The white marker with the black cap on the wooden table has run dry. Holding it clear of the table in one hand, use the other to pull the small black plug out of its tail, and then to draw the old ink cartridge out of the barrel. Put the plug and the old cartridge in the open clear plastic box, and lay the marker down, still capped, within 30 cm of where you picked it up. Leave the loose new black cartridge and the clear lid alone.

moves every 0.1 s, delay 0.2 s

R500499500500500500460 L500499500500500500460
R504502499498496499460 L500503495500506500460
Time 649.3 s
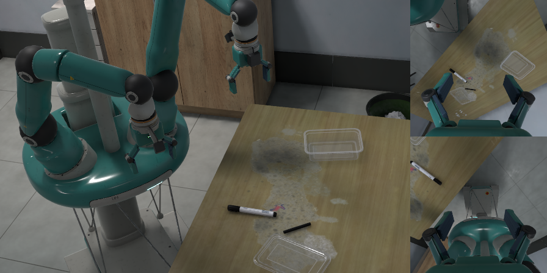C537 R438761565500600500411500455096e372694591 L503753634500600500589500545096e455688687

R511506498496490498460 L500509488500514500460
R518509497494485496500 L501516480500523500460
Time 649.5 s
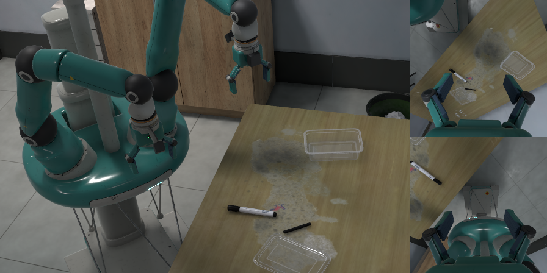C537 R439761565501600499412500453096e372694591 L503754633500600500591500541095e456688686

R521512496493482495460 L502521474500529500460
R522514497493480494460 L501524471500533500462
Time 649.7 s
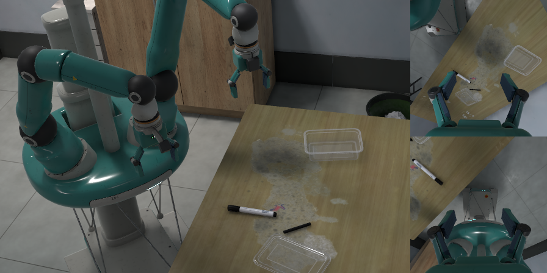C537 R441763564502600496416500446083e373695591 L503756630500600500595500531081e457688685

R523514498493478493473 L501525470500535500500
R523514499493477491500 L502525470499535500500
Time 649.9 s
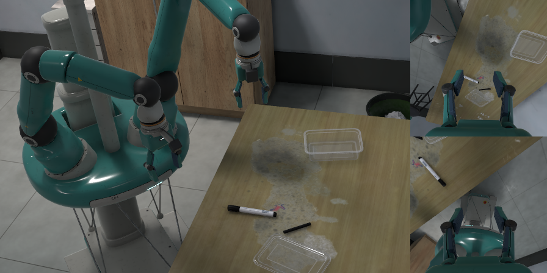C537 R446766563507599492425500434056e375695591 L504761624500600500600500508053e460688681

R523515500493477490500 L502524470499535500500
R522515502494477490500 L501524470499535500500
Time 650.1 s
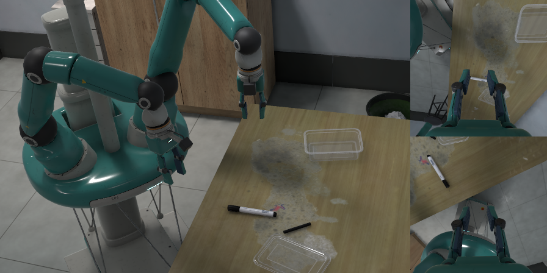C537 R453771563517598488440500420036e376696591 L504769615500600500597500474036e467690673

R521515503495476490500 L501524469499535500500
R520515505496476489500 L502525470499535500500
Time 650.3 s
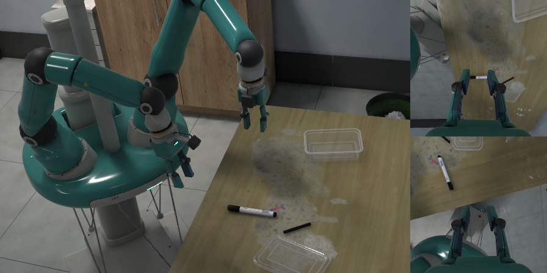C537 R456773563524596487452500412036e377696591 L505773610500600500589500455036e469690670

R520515506497476488500 L502525470499535500500
R519516507499476488500 L501524470499535500500
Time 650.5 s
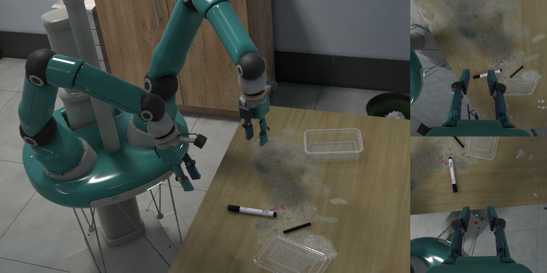C537 R461777564533594489469500405036e377697590 L505778603500600500574501433036e472692663

R517516509500476489500 L501524470500535499500
R515515509500477489500 L501525469500535499500
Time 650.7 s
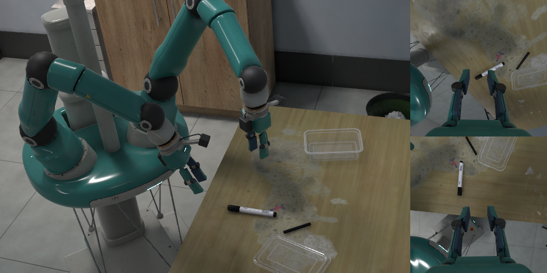C537 R467782566545589496491500400036e378699587 L505786595499600500548501412036e477697653

R514514511501478489500 L501525470499535500500
R513513511502479489500 L502527471499534500500
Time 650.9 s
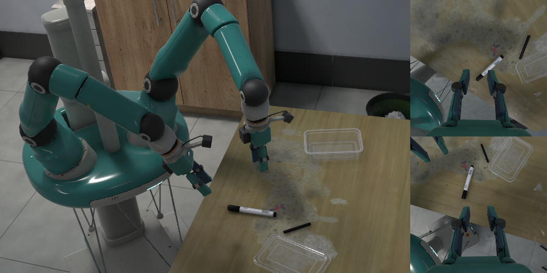C537 R470785568552586505509500400036e380701585 L506792588500600501523501403036e480700646

R511511511502481490500 L502529473499532500500
R509509510503483492500 L501528479499525500500
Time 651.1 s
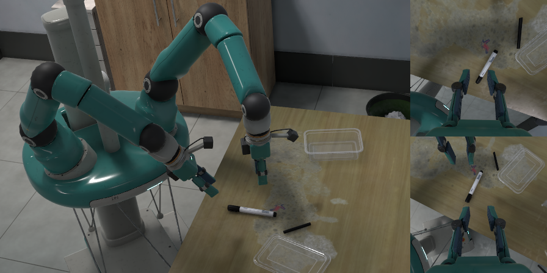C537 R472788570556582512521500402036e381702583 L506796583500600501503501400036e481702643

R507508510503485493500 L500525487499516500500
R505505507502490495500 L500516494499508500500
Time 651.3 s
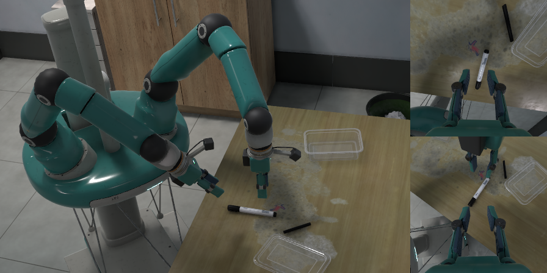C537 R475791572559578521534500406036e383705581 L506803577500600501480501402036e483707636

L500506499
hold
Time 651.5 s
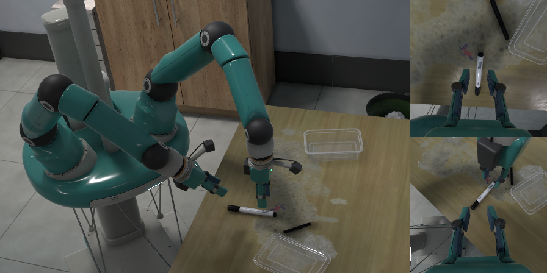C537 R477793574560575529544500410036e385709578 L507809575499600500470500405036e485712631

R499498501
hold
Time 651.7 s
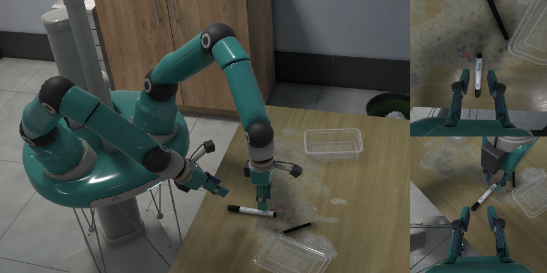C537 R477793574560574530545500411036e386709577 L507809575500600500470500405036e485712631

hold
hold
R499498501500499500500 L500497501
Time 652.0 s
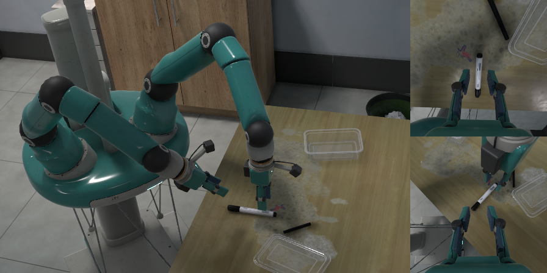C537 R476793574560574530545500411036e385709577 L507809575500600500470500405036e485712631

hold
R500498501
L499498500
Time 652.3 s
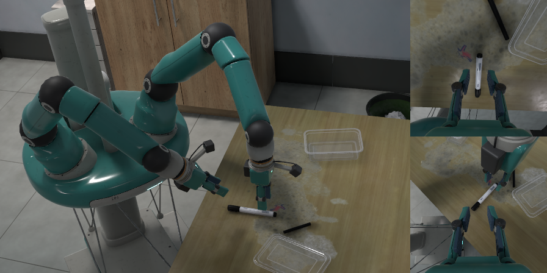C537 R476793574560574530545500411036e385709577 L507809575500600500470500405036e485711631

hold
L500500501
L501508500
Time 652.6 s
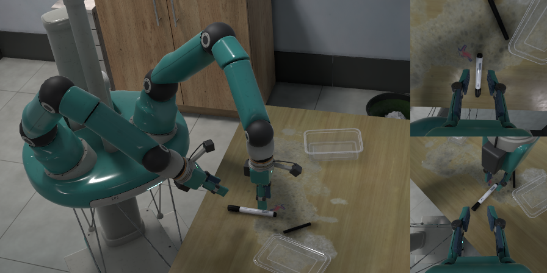C537 R476793574560574530545500411036e385709577 L507809575500600500470500405036e485711631

L501516500
L501519500
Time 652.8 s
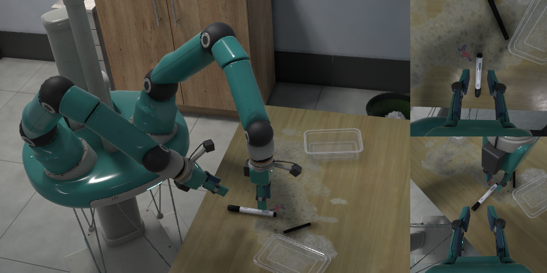C537 R476792574560574530545500411036e385709577 L507810575500600500470500405036e485712631

L501517500500500499500
L500514500
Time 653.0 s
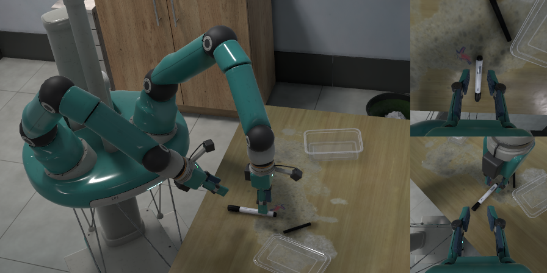C537 R476793574560574530545500411036e385709577 L507815574500600500470500405036e486714629

L500510500
hold
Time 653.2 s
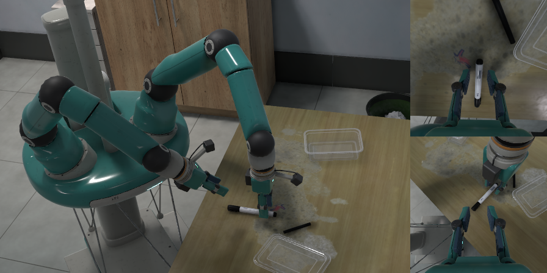C537 R476793574560574530545500411036e385709577 L507818574500600500470500405036e487715628

L500500500
hold
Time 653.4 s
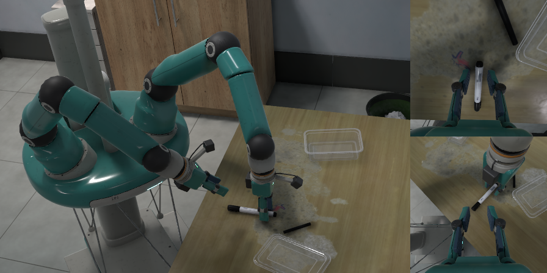C537 R476793574560574530545500411036e385709577 L507820574500600500470500405036e487717628

hold
L500499501500501500464
hold
L499498500500500500500
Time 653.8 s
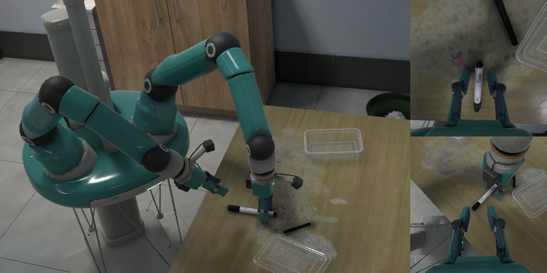C537 R476793574560574530545500411036e385709577 L507820574500600500470500405036e488717627

L499498500
hold
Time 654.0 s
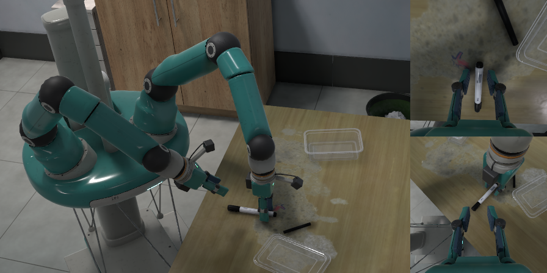C537 R476793574560574530545500411036e385709577 L507820574500600500469500405029e488717627

hold
L500496501500498500500
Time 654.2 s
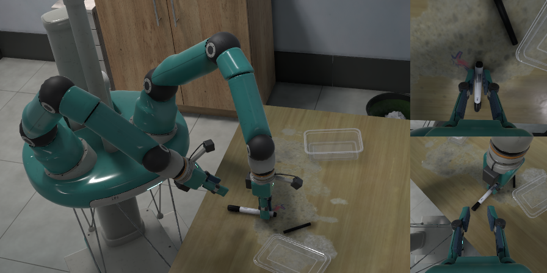C537 R476793574560574530545500411036e385709577 L507820574500600500470500405015e488717627

L500486501500493500500
L500475501500487500500
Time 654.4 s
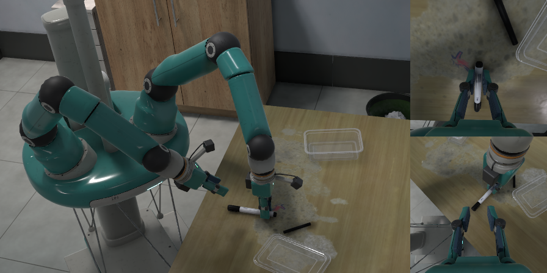C537 R476793574560574530545500411036e385709577 L507820574500600500470500405014e488717627

L500466505500480500500
L500463510500474500500
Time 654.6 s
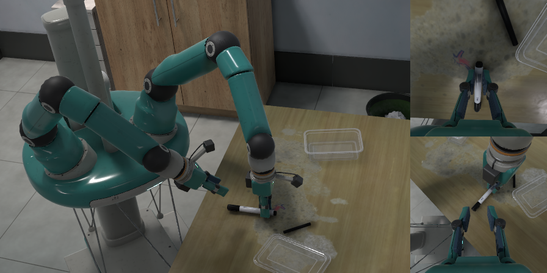C537 R476793574560574530545500411036e385709577 L507818574500600500474500403014e487716628

L499469519500470500500
R501500501 L496479525500469501500
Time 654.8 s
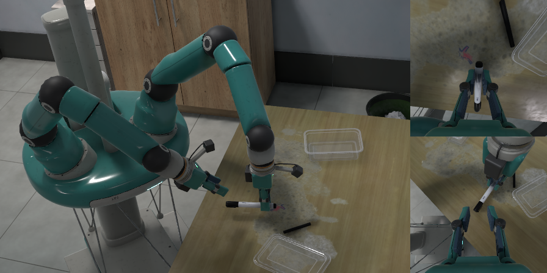C537 R476793574560574531545500411036e385709577 L507811575501600500488500401014e485712631

R507508504 L488488523500471501500
R513516508 L480494515501477500500
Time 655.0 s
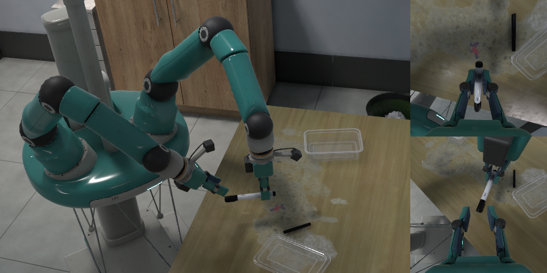C537 R476793574560574531545500411036e386710577 L507803580501600500517500401014e483706639

R513516507 L477498504501487500500
R510511505 L480499496500495500500
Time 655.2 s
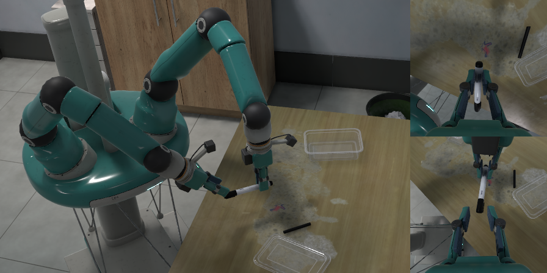C537 R478794575560574530545500411036e387710577 L505801584500600499533499406014e482704641

R506505503 L488499496500498500500
hold
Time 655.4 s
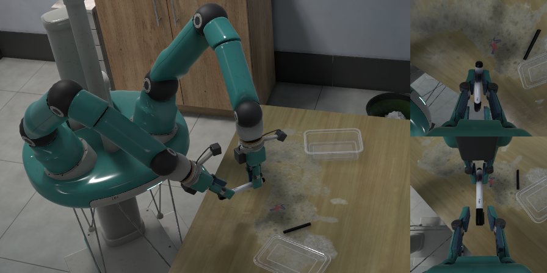C537 R481799576559574531546500411036e392714577 L499801585500600500544500410014e479702641

L499498501500500501500
L500498500
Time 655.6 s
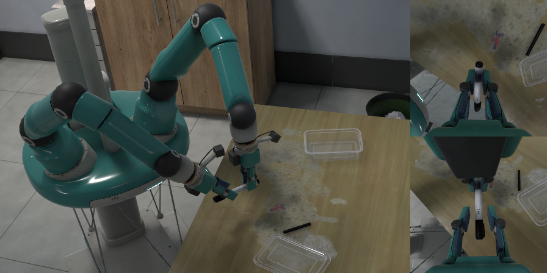C537 R482800577560574531546500411036e392714578 L497801584501600500545500411014e479702641

hold
R499499501500501500464
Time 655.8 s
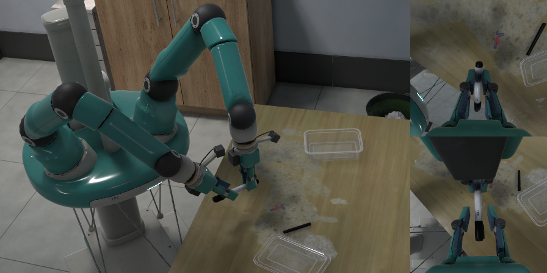C537 R482800577560574530545500411036e392714578 L497801584500600500545500411014e479702641

L500499501
hold
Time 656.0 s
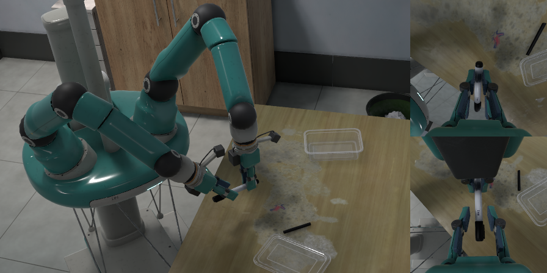C537 R482800577560574530545500411036e392714578 L497800584500600500545500411014e479702641

hold
hold
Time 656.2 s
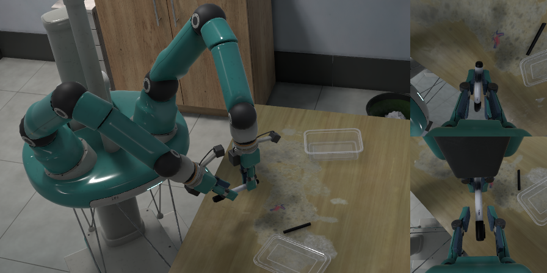C537 R482800577560574530545500411028e392714578 L497801584500600500545500411014e479702641

hold
hold
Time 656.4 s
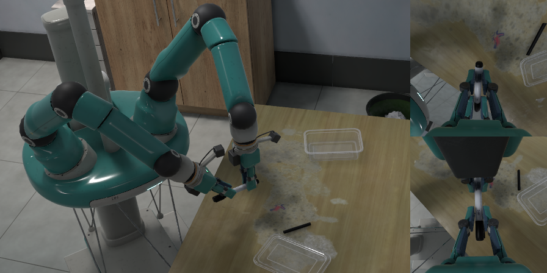C537 R482800577560574530545500411014e392714578 L497801584500600500545500411014e479702641

hold
L500499500500500500514
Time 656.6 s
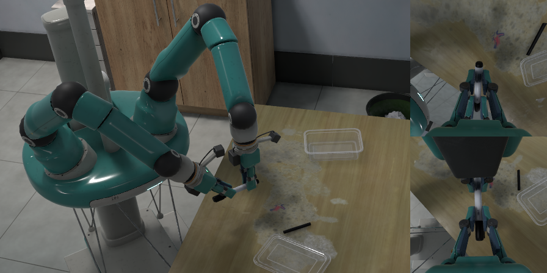C537 R482800577560574530545500411014e392714578 L497801584500600500545500411014e479702641

hold
hold
hold
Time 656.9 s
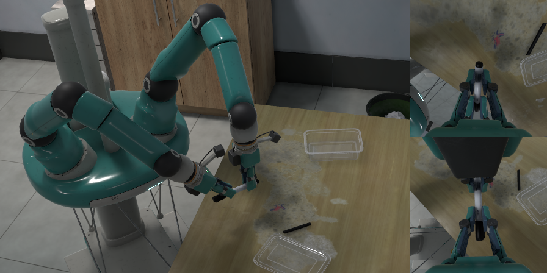C537 R482800577560574530545500410014e392714578 L497801584500600500545500411014e479702641

hold
hold
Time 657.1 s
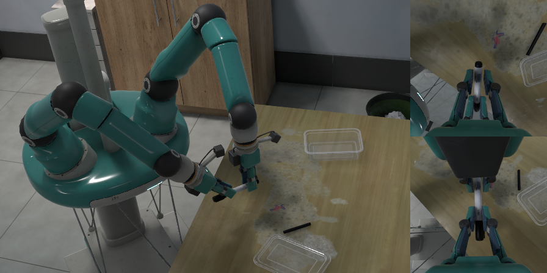C537 R482800577560574530545500411014e392714578 L497801584500600500545500411028e479702641

L501499502
L509499506
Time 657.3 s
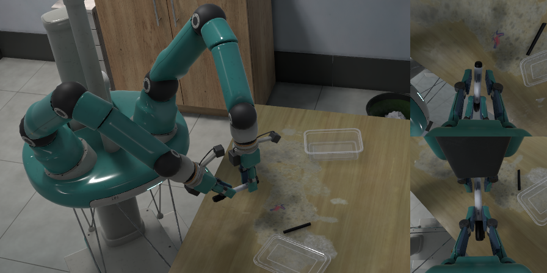C537 R482800577560574530545500411014e392714578 L497801584500600500545500411028e479702641

L517500510
L518500510
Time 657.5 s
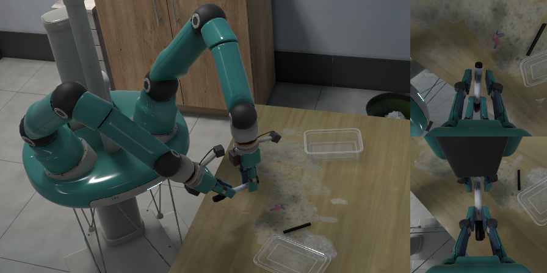C537 R482800577560574530545500411014e392714578 L498801585500600500545501411028e479702641

L514500507
L507499504
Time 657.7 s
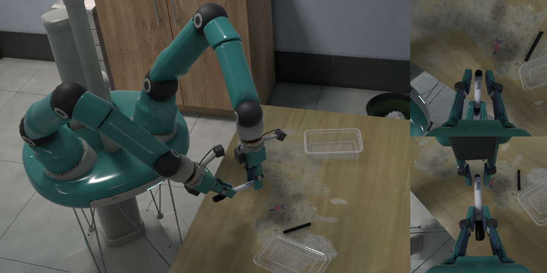C537 R482800577560574530545500411014e392714578 L502801587500600500545500411028e481702642

hold
hold
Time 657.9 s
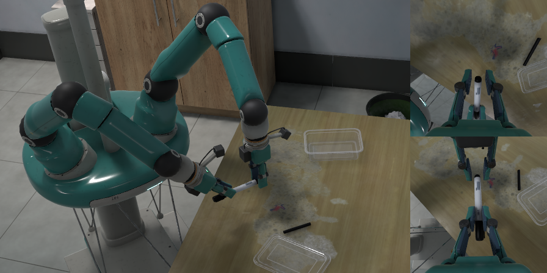C537 R482800577560574530545500411014e392714578 L505801588499600500545500411028e482703643

L500498500500500499472
hold
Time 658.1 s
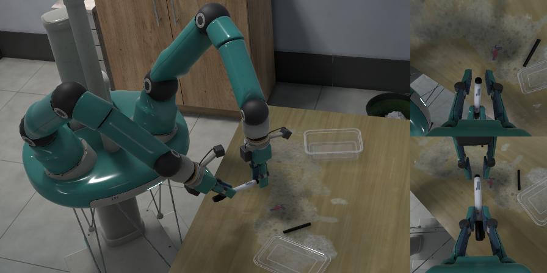C537 R482800577560574530545500411014e392714578 L505801588500600500545501411028e482703643

hold
hold
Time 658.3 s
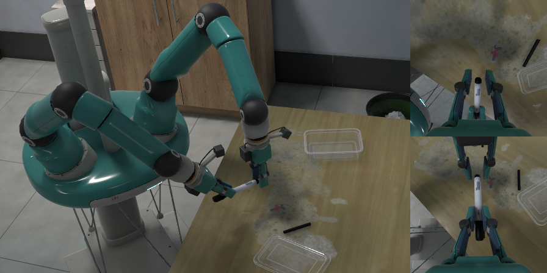C537 R482800577560574530545500411014e392714578 L505801588500600500545500411028e482703643

hold
hold
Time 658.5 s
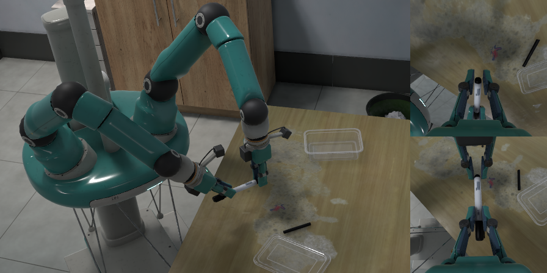C537 R482800577560574530545500411014e392714578 L505801588500600500545500411014e482703643

hold
hold
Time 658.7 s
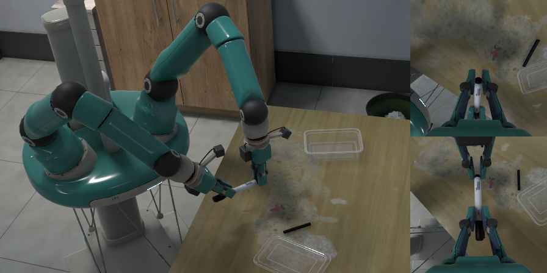C537 R482800577560574530545500410014e392714578 L505801588500600500545500411013e482703643

L503499502
L506499504
L511499506
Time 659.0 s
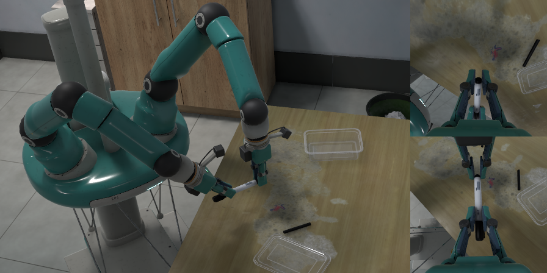C537 R482800577560574530545500410014e392714578 L505801588500600500545500411013e482703643

L511499506
L507499504
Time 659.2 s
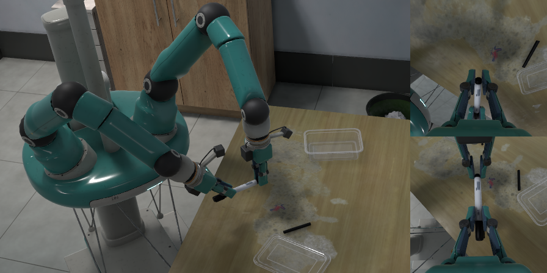C537 R482800577560574530545500411014e392714578 L506801589500600500545500411013e482703644

L502499502
hold
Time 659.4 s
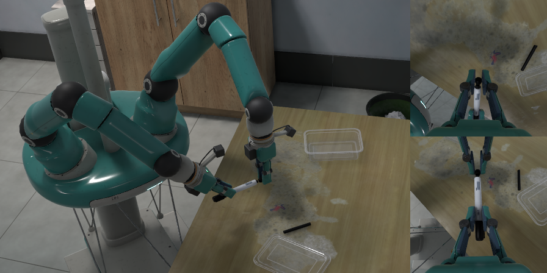C537 R482800577560574530545500411014e392714578 L509801590500600500545500411013e483703644

hold
L508498510500502500500
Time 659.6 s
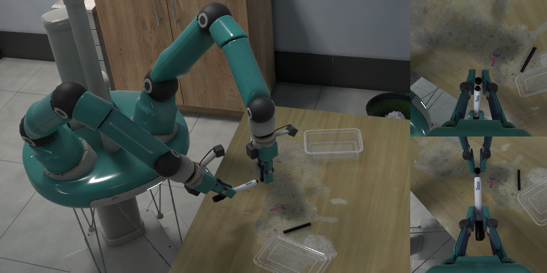C537 R482800577560574530545500411014e392714578 L509801590500600500545500411013e483703645

L517498520500504500500
L525499528499506501500
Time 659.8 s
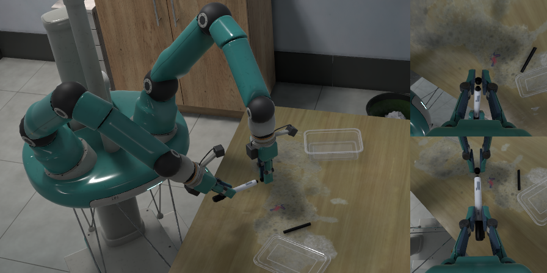C537 R482800577560574530545500411014e392714578 L510801591500600500545500410013e483703645

L529499533500507500500
L531499536500507500500
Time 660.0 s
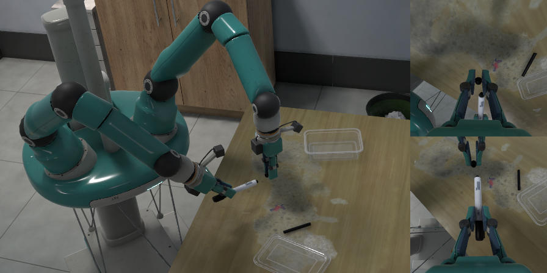C537 R482800577560574530545500411014e392714578 L516801598500600500540500408013e485703649

L533498537500507499500
L533498537500507499500
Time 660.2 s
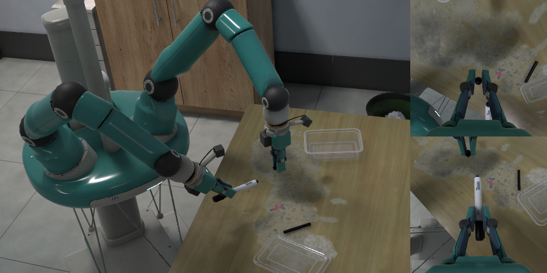C537 R482800577560574530545500411014e392714578 L523801606499600500535500406013e487703653

L533498537500508500500
L533499537501508500500
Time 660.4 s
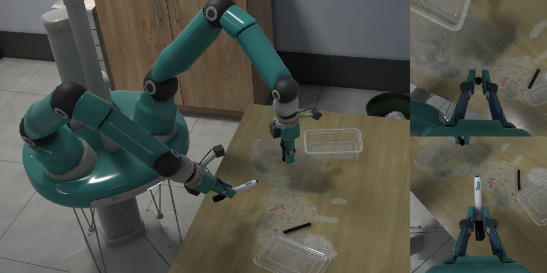C537 R482800577560574530545500411014e392714578 L528801612500600499531499405013e487703655

L533499537501507499500
L532499537500507499500
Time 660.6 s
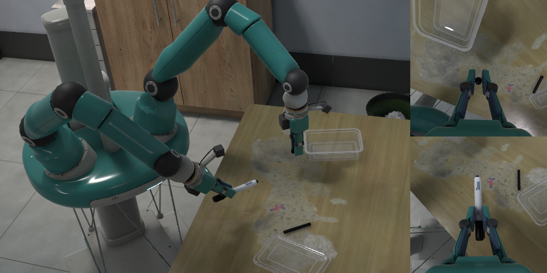C537 R482800577560574530545500411014e392714578 L538801622499600500524500403013e490705660

L531502536500508500500
L526515529500506500500
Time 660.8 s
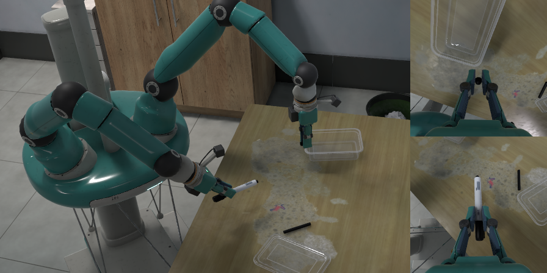C537 R482800577560574530545500411014e392714578 L545801630500600499519500402013e492706663

L518527520501504499500
L509531510
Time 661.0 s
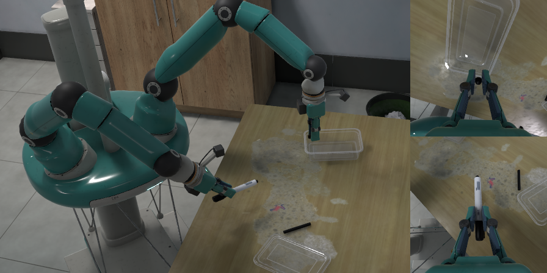C537 R482800577560574530545500411014e392714578 L550802636500600499514499401013e494708664

L502529503
L499523501500500500500
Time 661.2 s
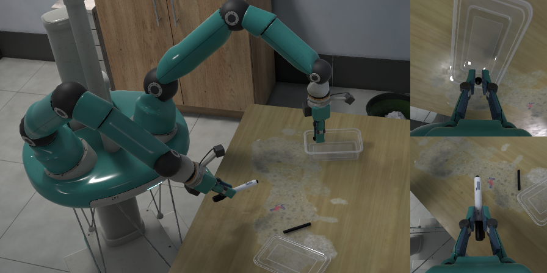C537 R482800577560574530545500411014e392714578 L553811639500600500512500401013e499713665

L499516501
L500507500
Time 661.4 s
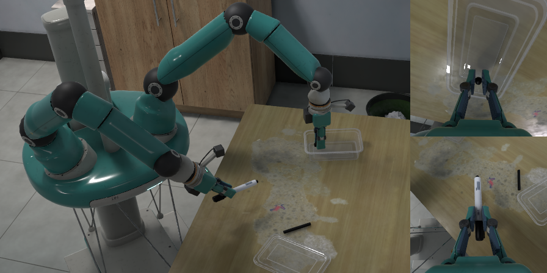C537 R482800577560574530545500411014e392714578 L553816639500600500512500401013e500715664

hold
hold
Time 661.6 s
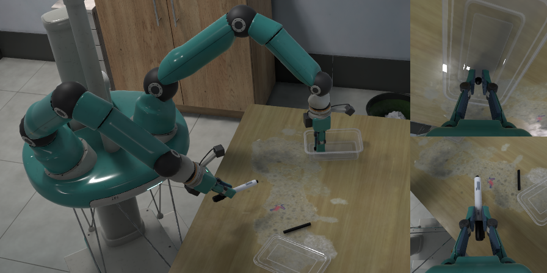C537 R482800577560574530545500411014e392714578 L553819639500600500512500401013e501717664

hold
L500499500500500500515
hold
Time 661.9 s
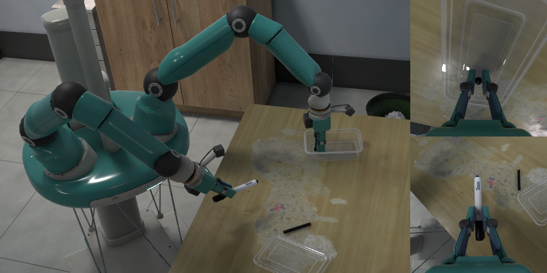C537 R482800577560574530545500411014e392714578 L553819639500600500512500401013e502717664

hold
hold
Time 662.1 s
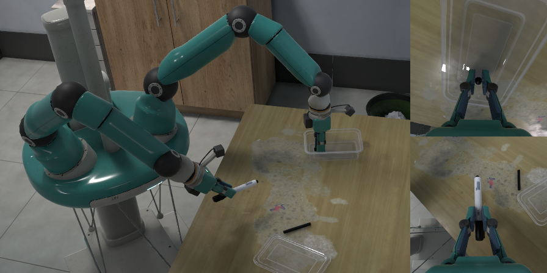C537 R482800577560574530545500411014e392714578 L553819639500600500512500401015e502717664

hold
hold
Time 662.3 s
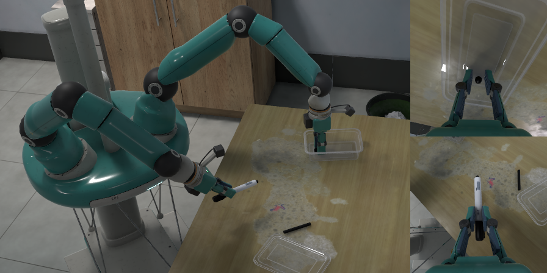C537 R482800577560574530545500411014e392714578 L553819639500600500512500401028e502717664

L499497501
L499485501
L499471500
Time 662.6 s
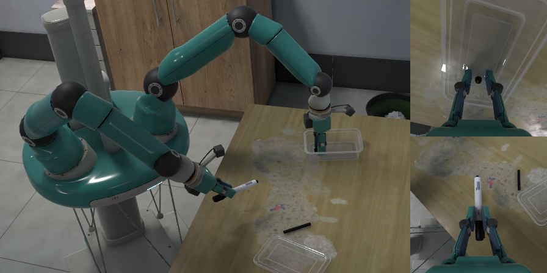C537 R482800577560574530545500411014e392714578 L553819639500600500512500401028e502717664

L497459497
L493457492500498500500
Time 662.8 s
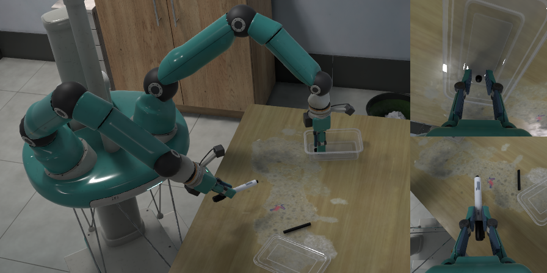C537 R482800577560574530545500411014e392714578 L553815639500600500512500401028e499714664

L482469479500495500500
L472485467500493500500
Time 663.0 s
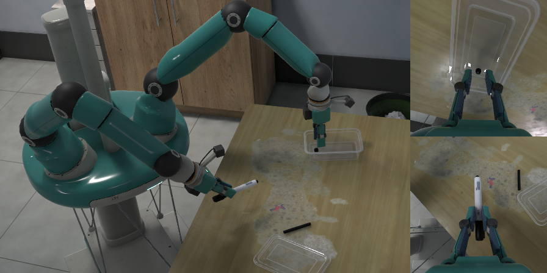C537 R482800577560574530545500411014e392714578 L553808639500600500512500401028e497712665

L467494461500492500500
L465498460500491501500
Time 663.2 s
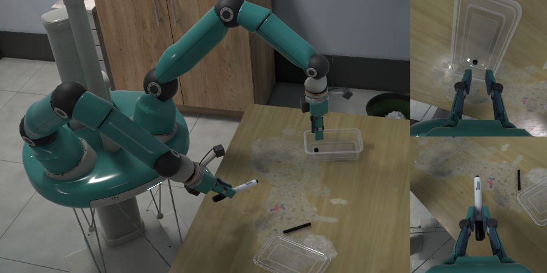C537 R482800577560574530545500411014e392714578 L549801635500600500515500401028e494708664

L465499461500491501500
L465499460499491500500
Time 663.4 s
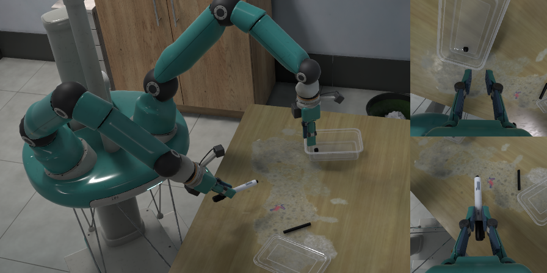C537 R482800577560574530545500411014e392714578 L542800626501600500521500402028e491705662

L466498460499491500500
L466498461500492500500
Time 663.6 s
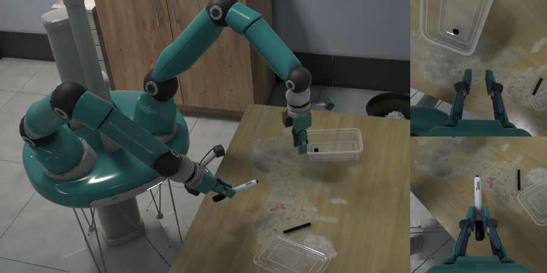C537 R482800577560574530545500411014e392714578 L532800615500600500530500405028e488704657

L465499462500492500500
L465500464499493501500
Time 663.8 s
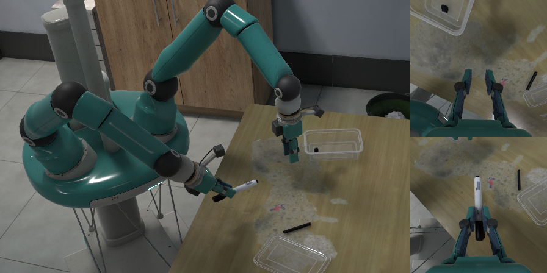C537 R482800577560574530545500411014e392714578 L525800606501600500536500407028e486703652

L467501471499495501500
L471501479
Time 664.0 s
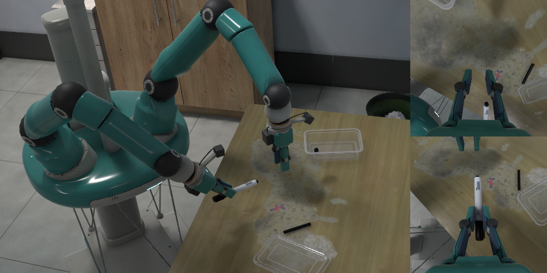C537 R482800577560574530545500411014e392714578 L519800600501600501540500408028e485703650

L478501486499499500500
L484501492
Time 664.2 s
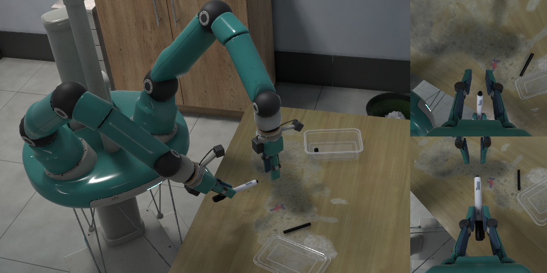C537 R482800577560574530545500411014e392714578 L512800593500600500544500410028e484703646

L491500497
L497499499
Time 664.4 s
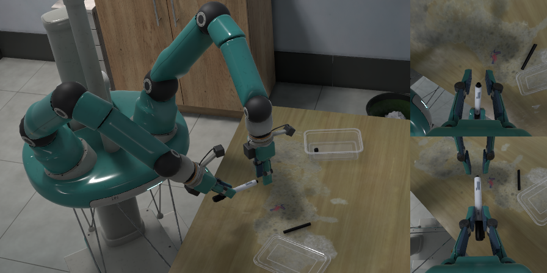C537 R482800577560574530545500411014e392714578 L506801589501600500545500411028e482702644

hold
hold
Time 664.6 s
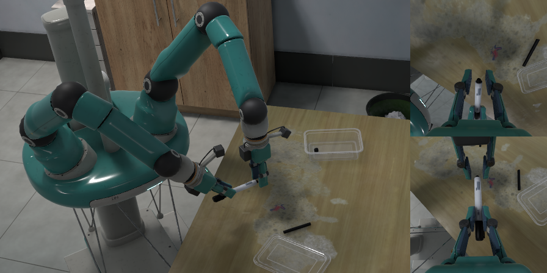C537 R482800577560574530545500411014e392714578 L504801588501600500545499411028e482702644

L500498501500500500472
hold
hold
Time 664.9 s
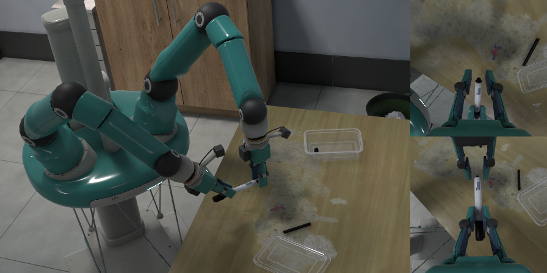C537 R482800577560574530545500411014e392714578 L504801588501600500545499411028e482702644

hold
hold
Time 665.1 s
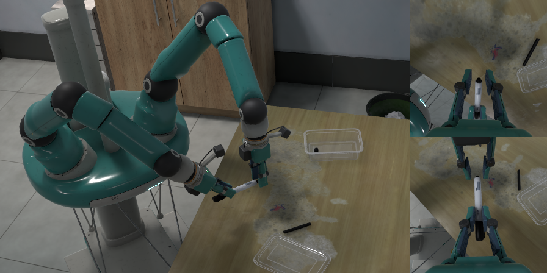C537 R482800577560574530545500411014e392714578 L504801588501600500545499411027e482702644

hold
hold
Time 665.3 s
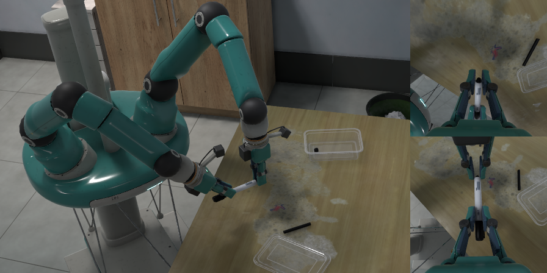C537 R482800577560574530545500411014e392714578 L504801588501600500545499411008e482702644

hold
hold
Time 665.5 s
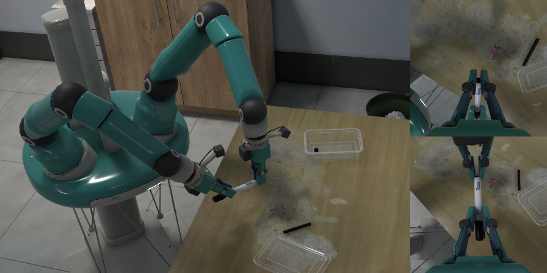C537 R482800577560574530545500411014e392714578 L504801588501600500545499410007e482702644

hold
L504499502
L509499505
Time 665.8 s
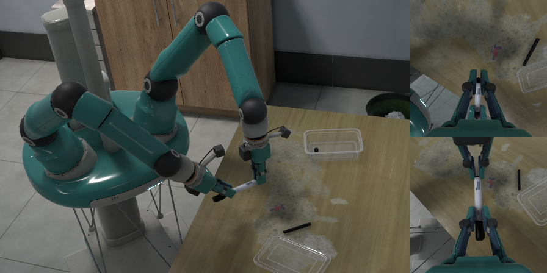C537 R482800577560574530545500411014e392714578 L504801588501600500545499410007e482702644

L516499509
L522499512
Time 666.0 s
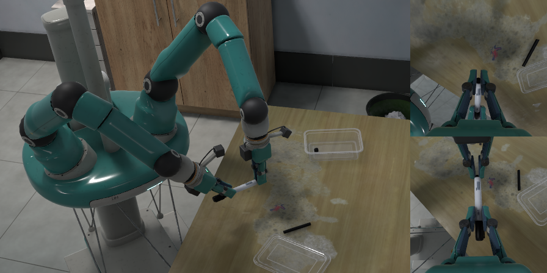C537 R482800577560574530545500411014e392714578 L506801589500600500544500410007e482703644

L529499515
L533499517
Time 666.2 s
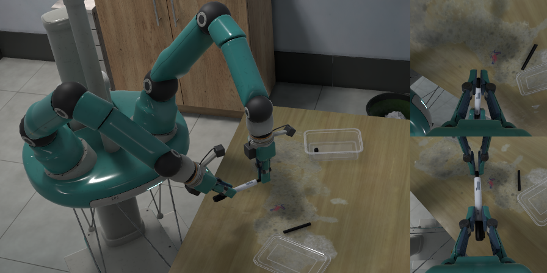C537 R482800577560574530545500411014e392714578 L510801591500600499545499410007e484703646

L529499515
L523499512
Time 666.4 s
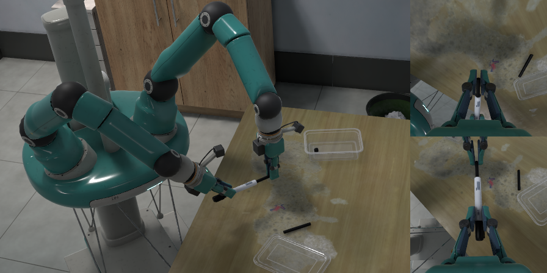C537 R482800577560574530545500411014e392714578 L518801595500600499545499410007e486704647

L513499507
hold
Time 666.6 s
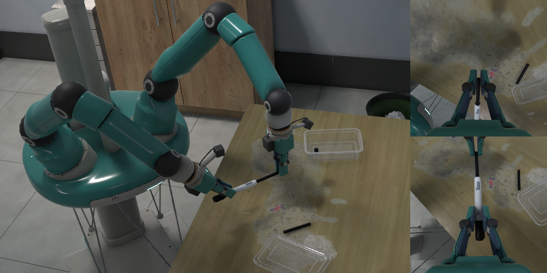C537 R482800577560574530545500411014e392714578 L523801598500600499545499411007e487705648

hold
hold
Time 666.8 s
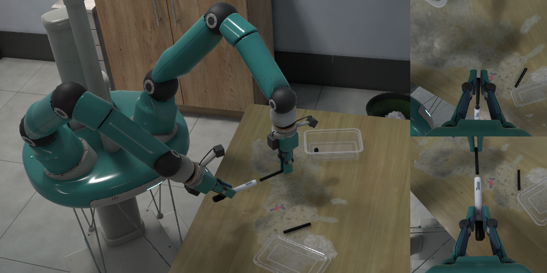C537 R482800577560574530545500411014e392714578 L524801598500600500545499411007e488706648

hold
L510499510500501500500
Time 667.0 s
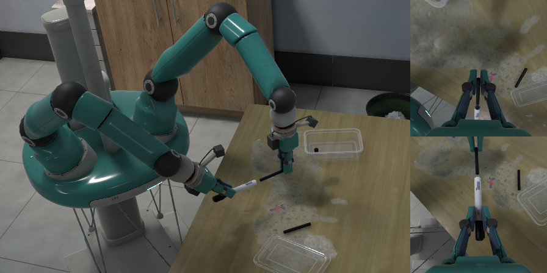C537 R482800577560574530545500411014e392714578 L524801598501600500545499410007e488706648

L522499520500502500500
L532498527500503501500
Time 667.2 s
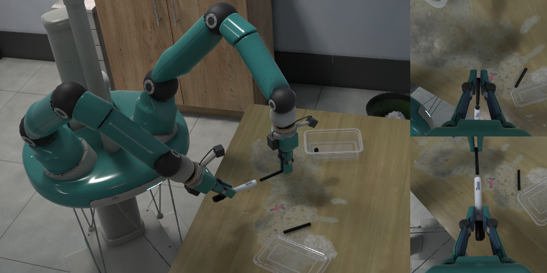C537 R482800577560574530545500411014e392714578 L524801599501600500544499410007e488706648

L537499531500504500500
L540499533500504500500
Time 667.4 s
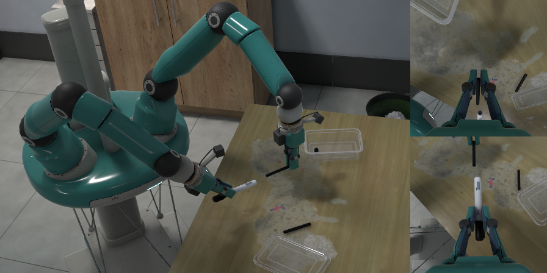C537 R482800577560574530545500411014e392714578 L530801604500600500543500410007e489706650

L541499535500504500500
L541499535501504499500
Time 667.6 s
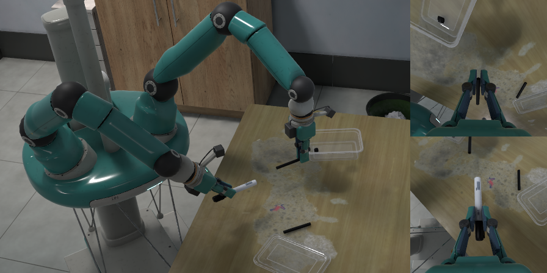C537 R482800577560574530545500411014e392714578 L541801613499600499539500408007e493709654

L541499535501504499500
L541499535500504499500
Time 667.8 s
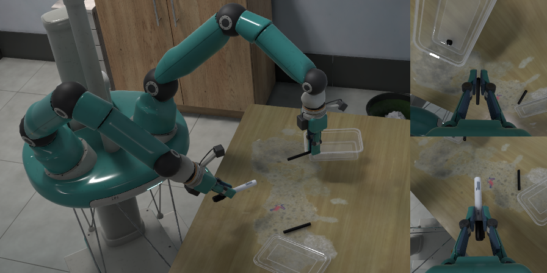C537 R482800577560574530545500411014e392714578 L551801620500600500536500407007e497712656

L540501534500504500500
L535511529500504500500
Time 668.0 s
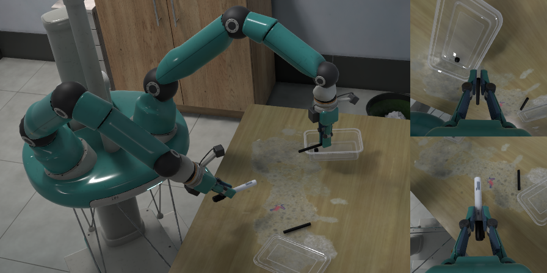C537 R482800577560574530545500411014e392714578 L557801626500600500534500406007e498714657

L528523523500503499500
L516530514
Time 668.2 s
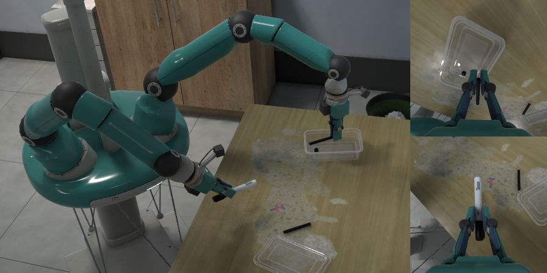C537 R482800577560574530545500411014e392714578 L566802633499600500531500405007e502719659

L505532505
L500526500
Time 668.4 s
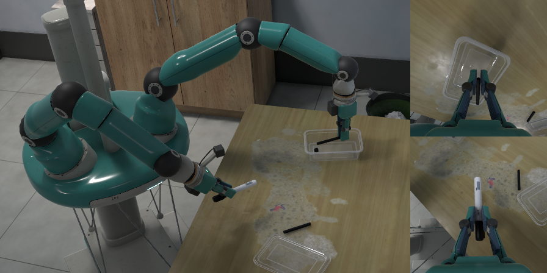C537 R482800577560574530545500411014e392714578 L571808638500600500529500404007e507725660

L499518500
L499509500
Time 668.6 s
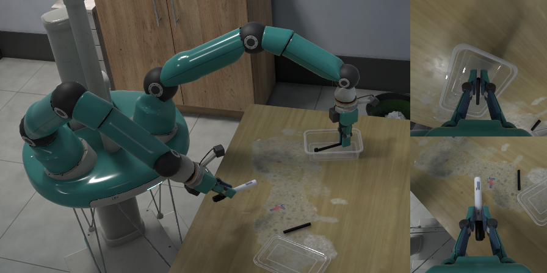C537 R482800577560574530545500411014e392714578 L572815638500600500529500404007e509729660

hold
hold
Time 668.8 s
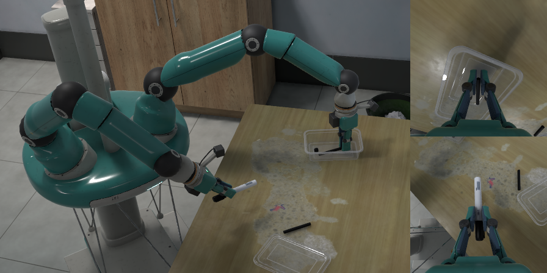C537 R482800577560574530545500411014e392714578 L572819638500600500529500404007e510731660

hold
R499505495500496500500 L500498500500501500521
R499512489500492500500
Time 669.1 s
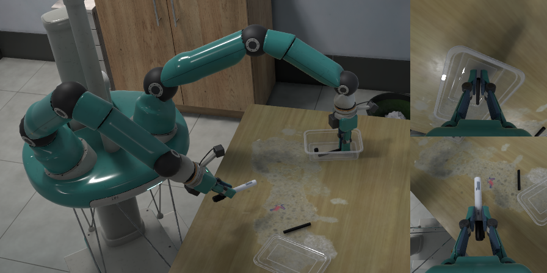C537 R482800577560574530545500411014e392714578 L572819638500600500529500404007e510731660

R499517487500491499500 L500499500
R498519489500492499500
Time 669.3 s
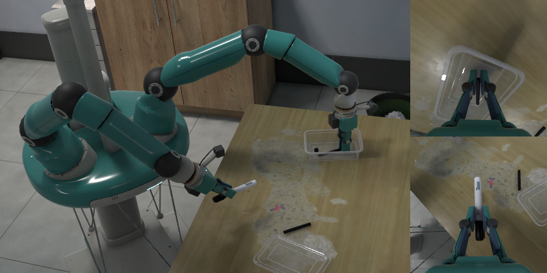C537 R482802576558574532548500413014e393718575 L572819638500600500529500404007e510731660

R498520492500494499500
R499520494500495500500 L499496501
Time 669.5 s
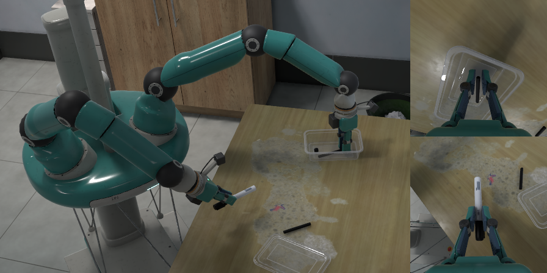C537 R482805573557574536553500415014e394720574 L572819638500600500528500404018e510731660

R500519495500497500500 L500485501
R500516497 L500473500
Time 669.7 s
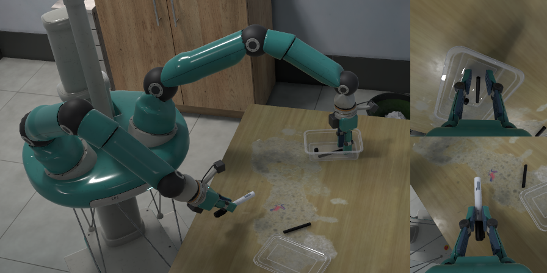C537 R482811571555574539558500418014e396726570 L572819638500600500528500404029e510731660

R499512500 L500462500
R499509500500500500500 L499458501
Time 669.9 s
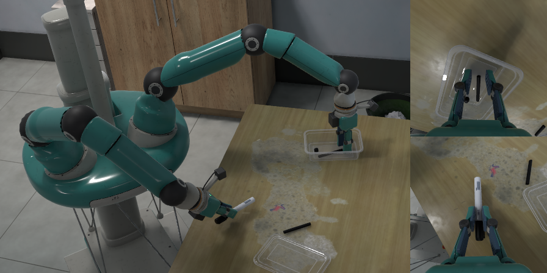C537 R482815570554574540560500420014e397729569 L572815638500600500528500404029e508729660

R499504500 L499462501
L500471500
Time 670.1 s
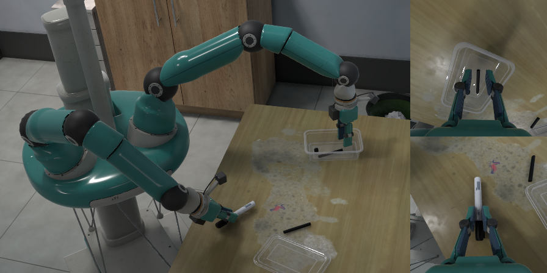C537 R482818570554574540559500420014e398731569 L572807638501600500528500404029e506725661

R500499501 L500484500
L500494500
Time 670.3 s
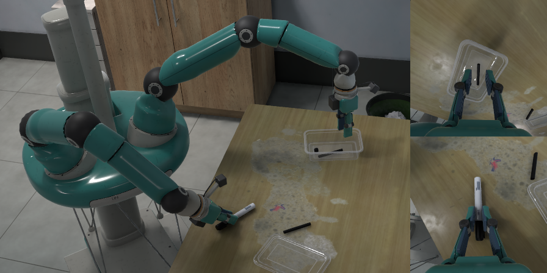C537 R481819570554574540560500420014e398731568 L572799638501600500528500404029e505723661

hold
hold
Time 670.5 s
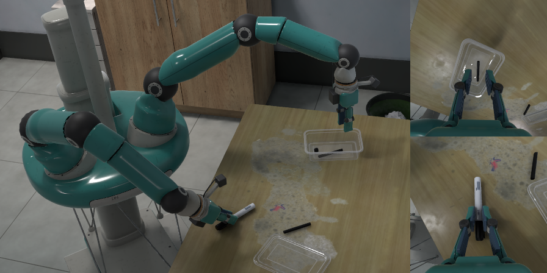C537 R481819570554574540559500420014e398731568 L572797638500600500528500404029e505723661

R500498500500500500522
hold
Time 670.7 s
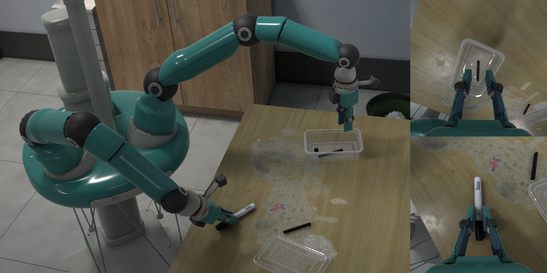C537 R482819570554574540559500420014e398731568 L572797638500600500528500404029e505723660

hold
hold
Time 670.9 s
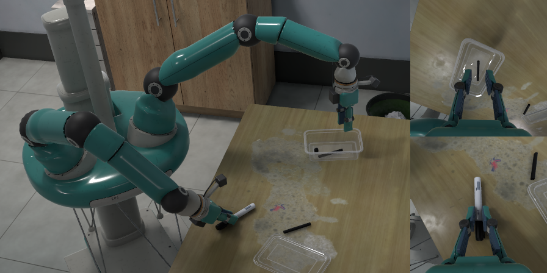C537 R482819570554574540559500420017e398731568 L572797638500600500528500404029e505723660

hold
hold
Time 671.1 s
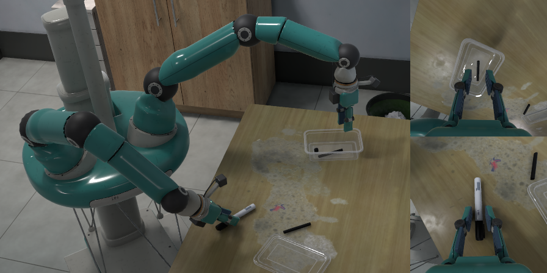C537 R482819570554574540559500420033e398731568 L572797638500600500528500404029e505723660

R499497500
R497487499
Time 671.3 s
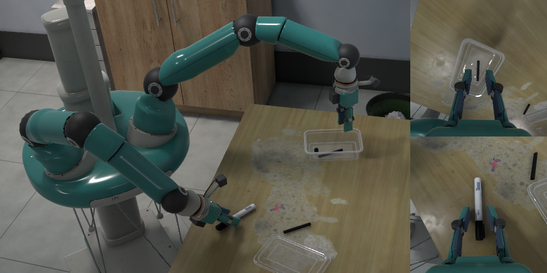C537 R482819570554574540559500420036e398731568 L572797638500600500528500404029e505723660

R495476498
R494467497
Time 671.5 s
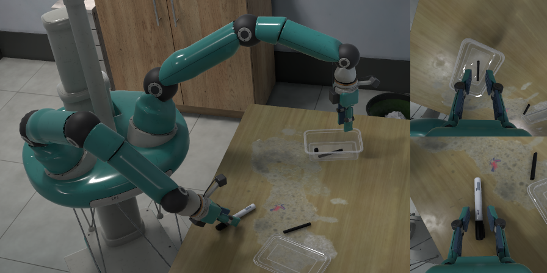C537 R481817569554574540559500420036e397730569 L572797638500600500528500404029e505723660

R494464496
R495467496
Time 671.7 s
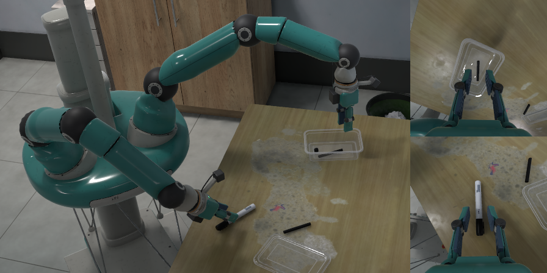C537 R480812569554574540559500420036e396728569 L572797638500600500528500404029e505723660

R496474497
R497485499
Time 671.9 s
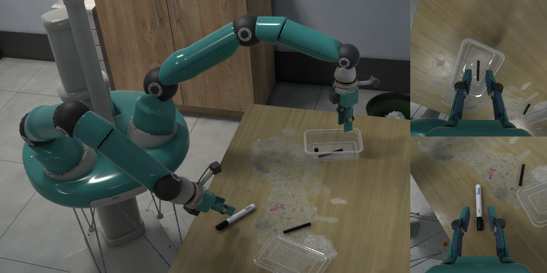C537 R479804568555574540559500419036e393723570 L572797638500600500528500404029e505723660

R499494500
hold
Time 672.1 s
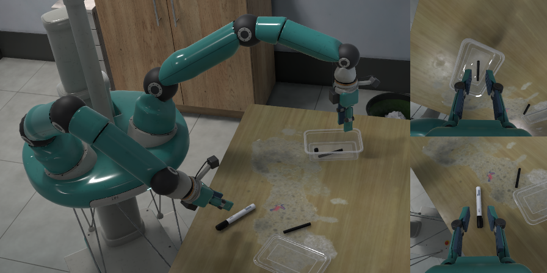C537 R478800567554574540559500419036e391720571 L572797638500600500528500404029e505723660

hold
hold
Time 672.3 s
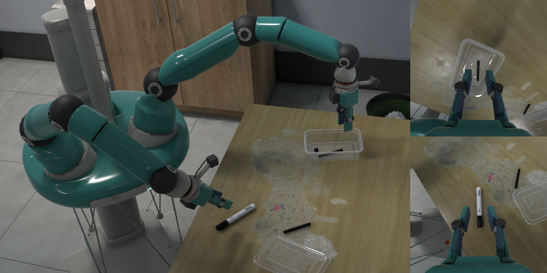C537 R478799567554574540559500420036e391720571 L572797638500600500528500404029e505723660

hold
hold
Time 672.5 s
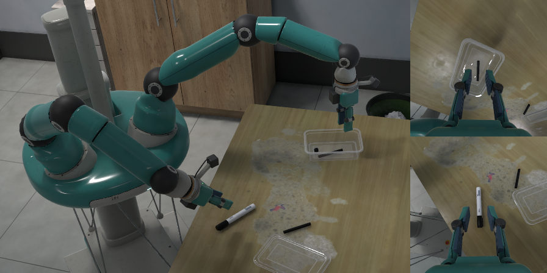C537 R478799567554574540559500420036e391720571 L572797638500600500528500404029e505723660

hold
hold
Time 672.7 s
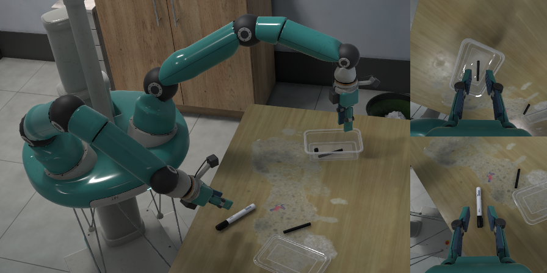C537 R478799567554574540559500420036e391720571 L572797638500600500528500404029e505723660

hold
hold
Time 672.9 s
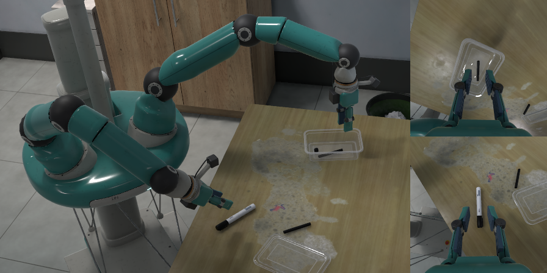C537 R478799567554574540559500420036e391720571 L572797638500600500528500404029e505723660

hold
hold
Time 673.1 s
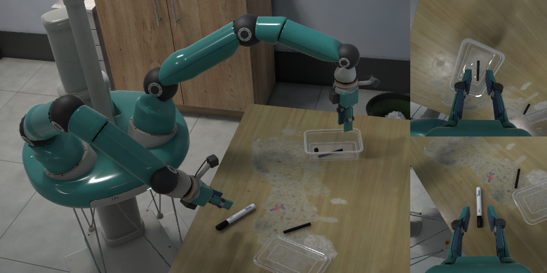C537 R478799567554574540559500420036e391720571 L572797638500600500528500404029e505723660

done
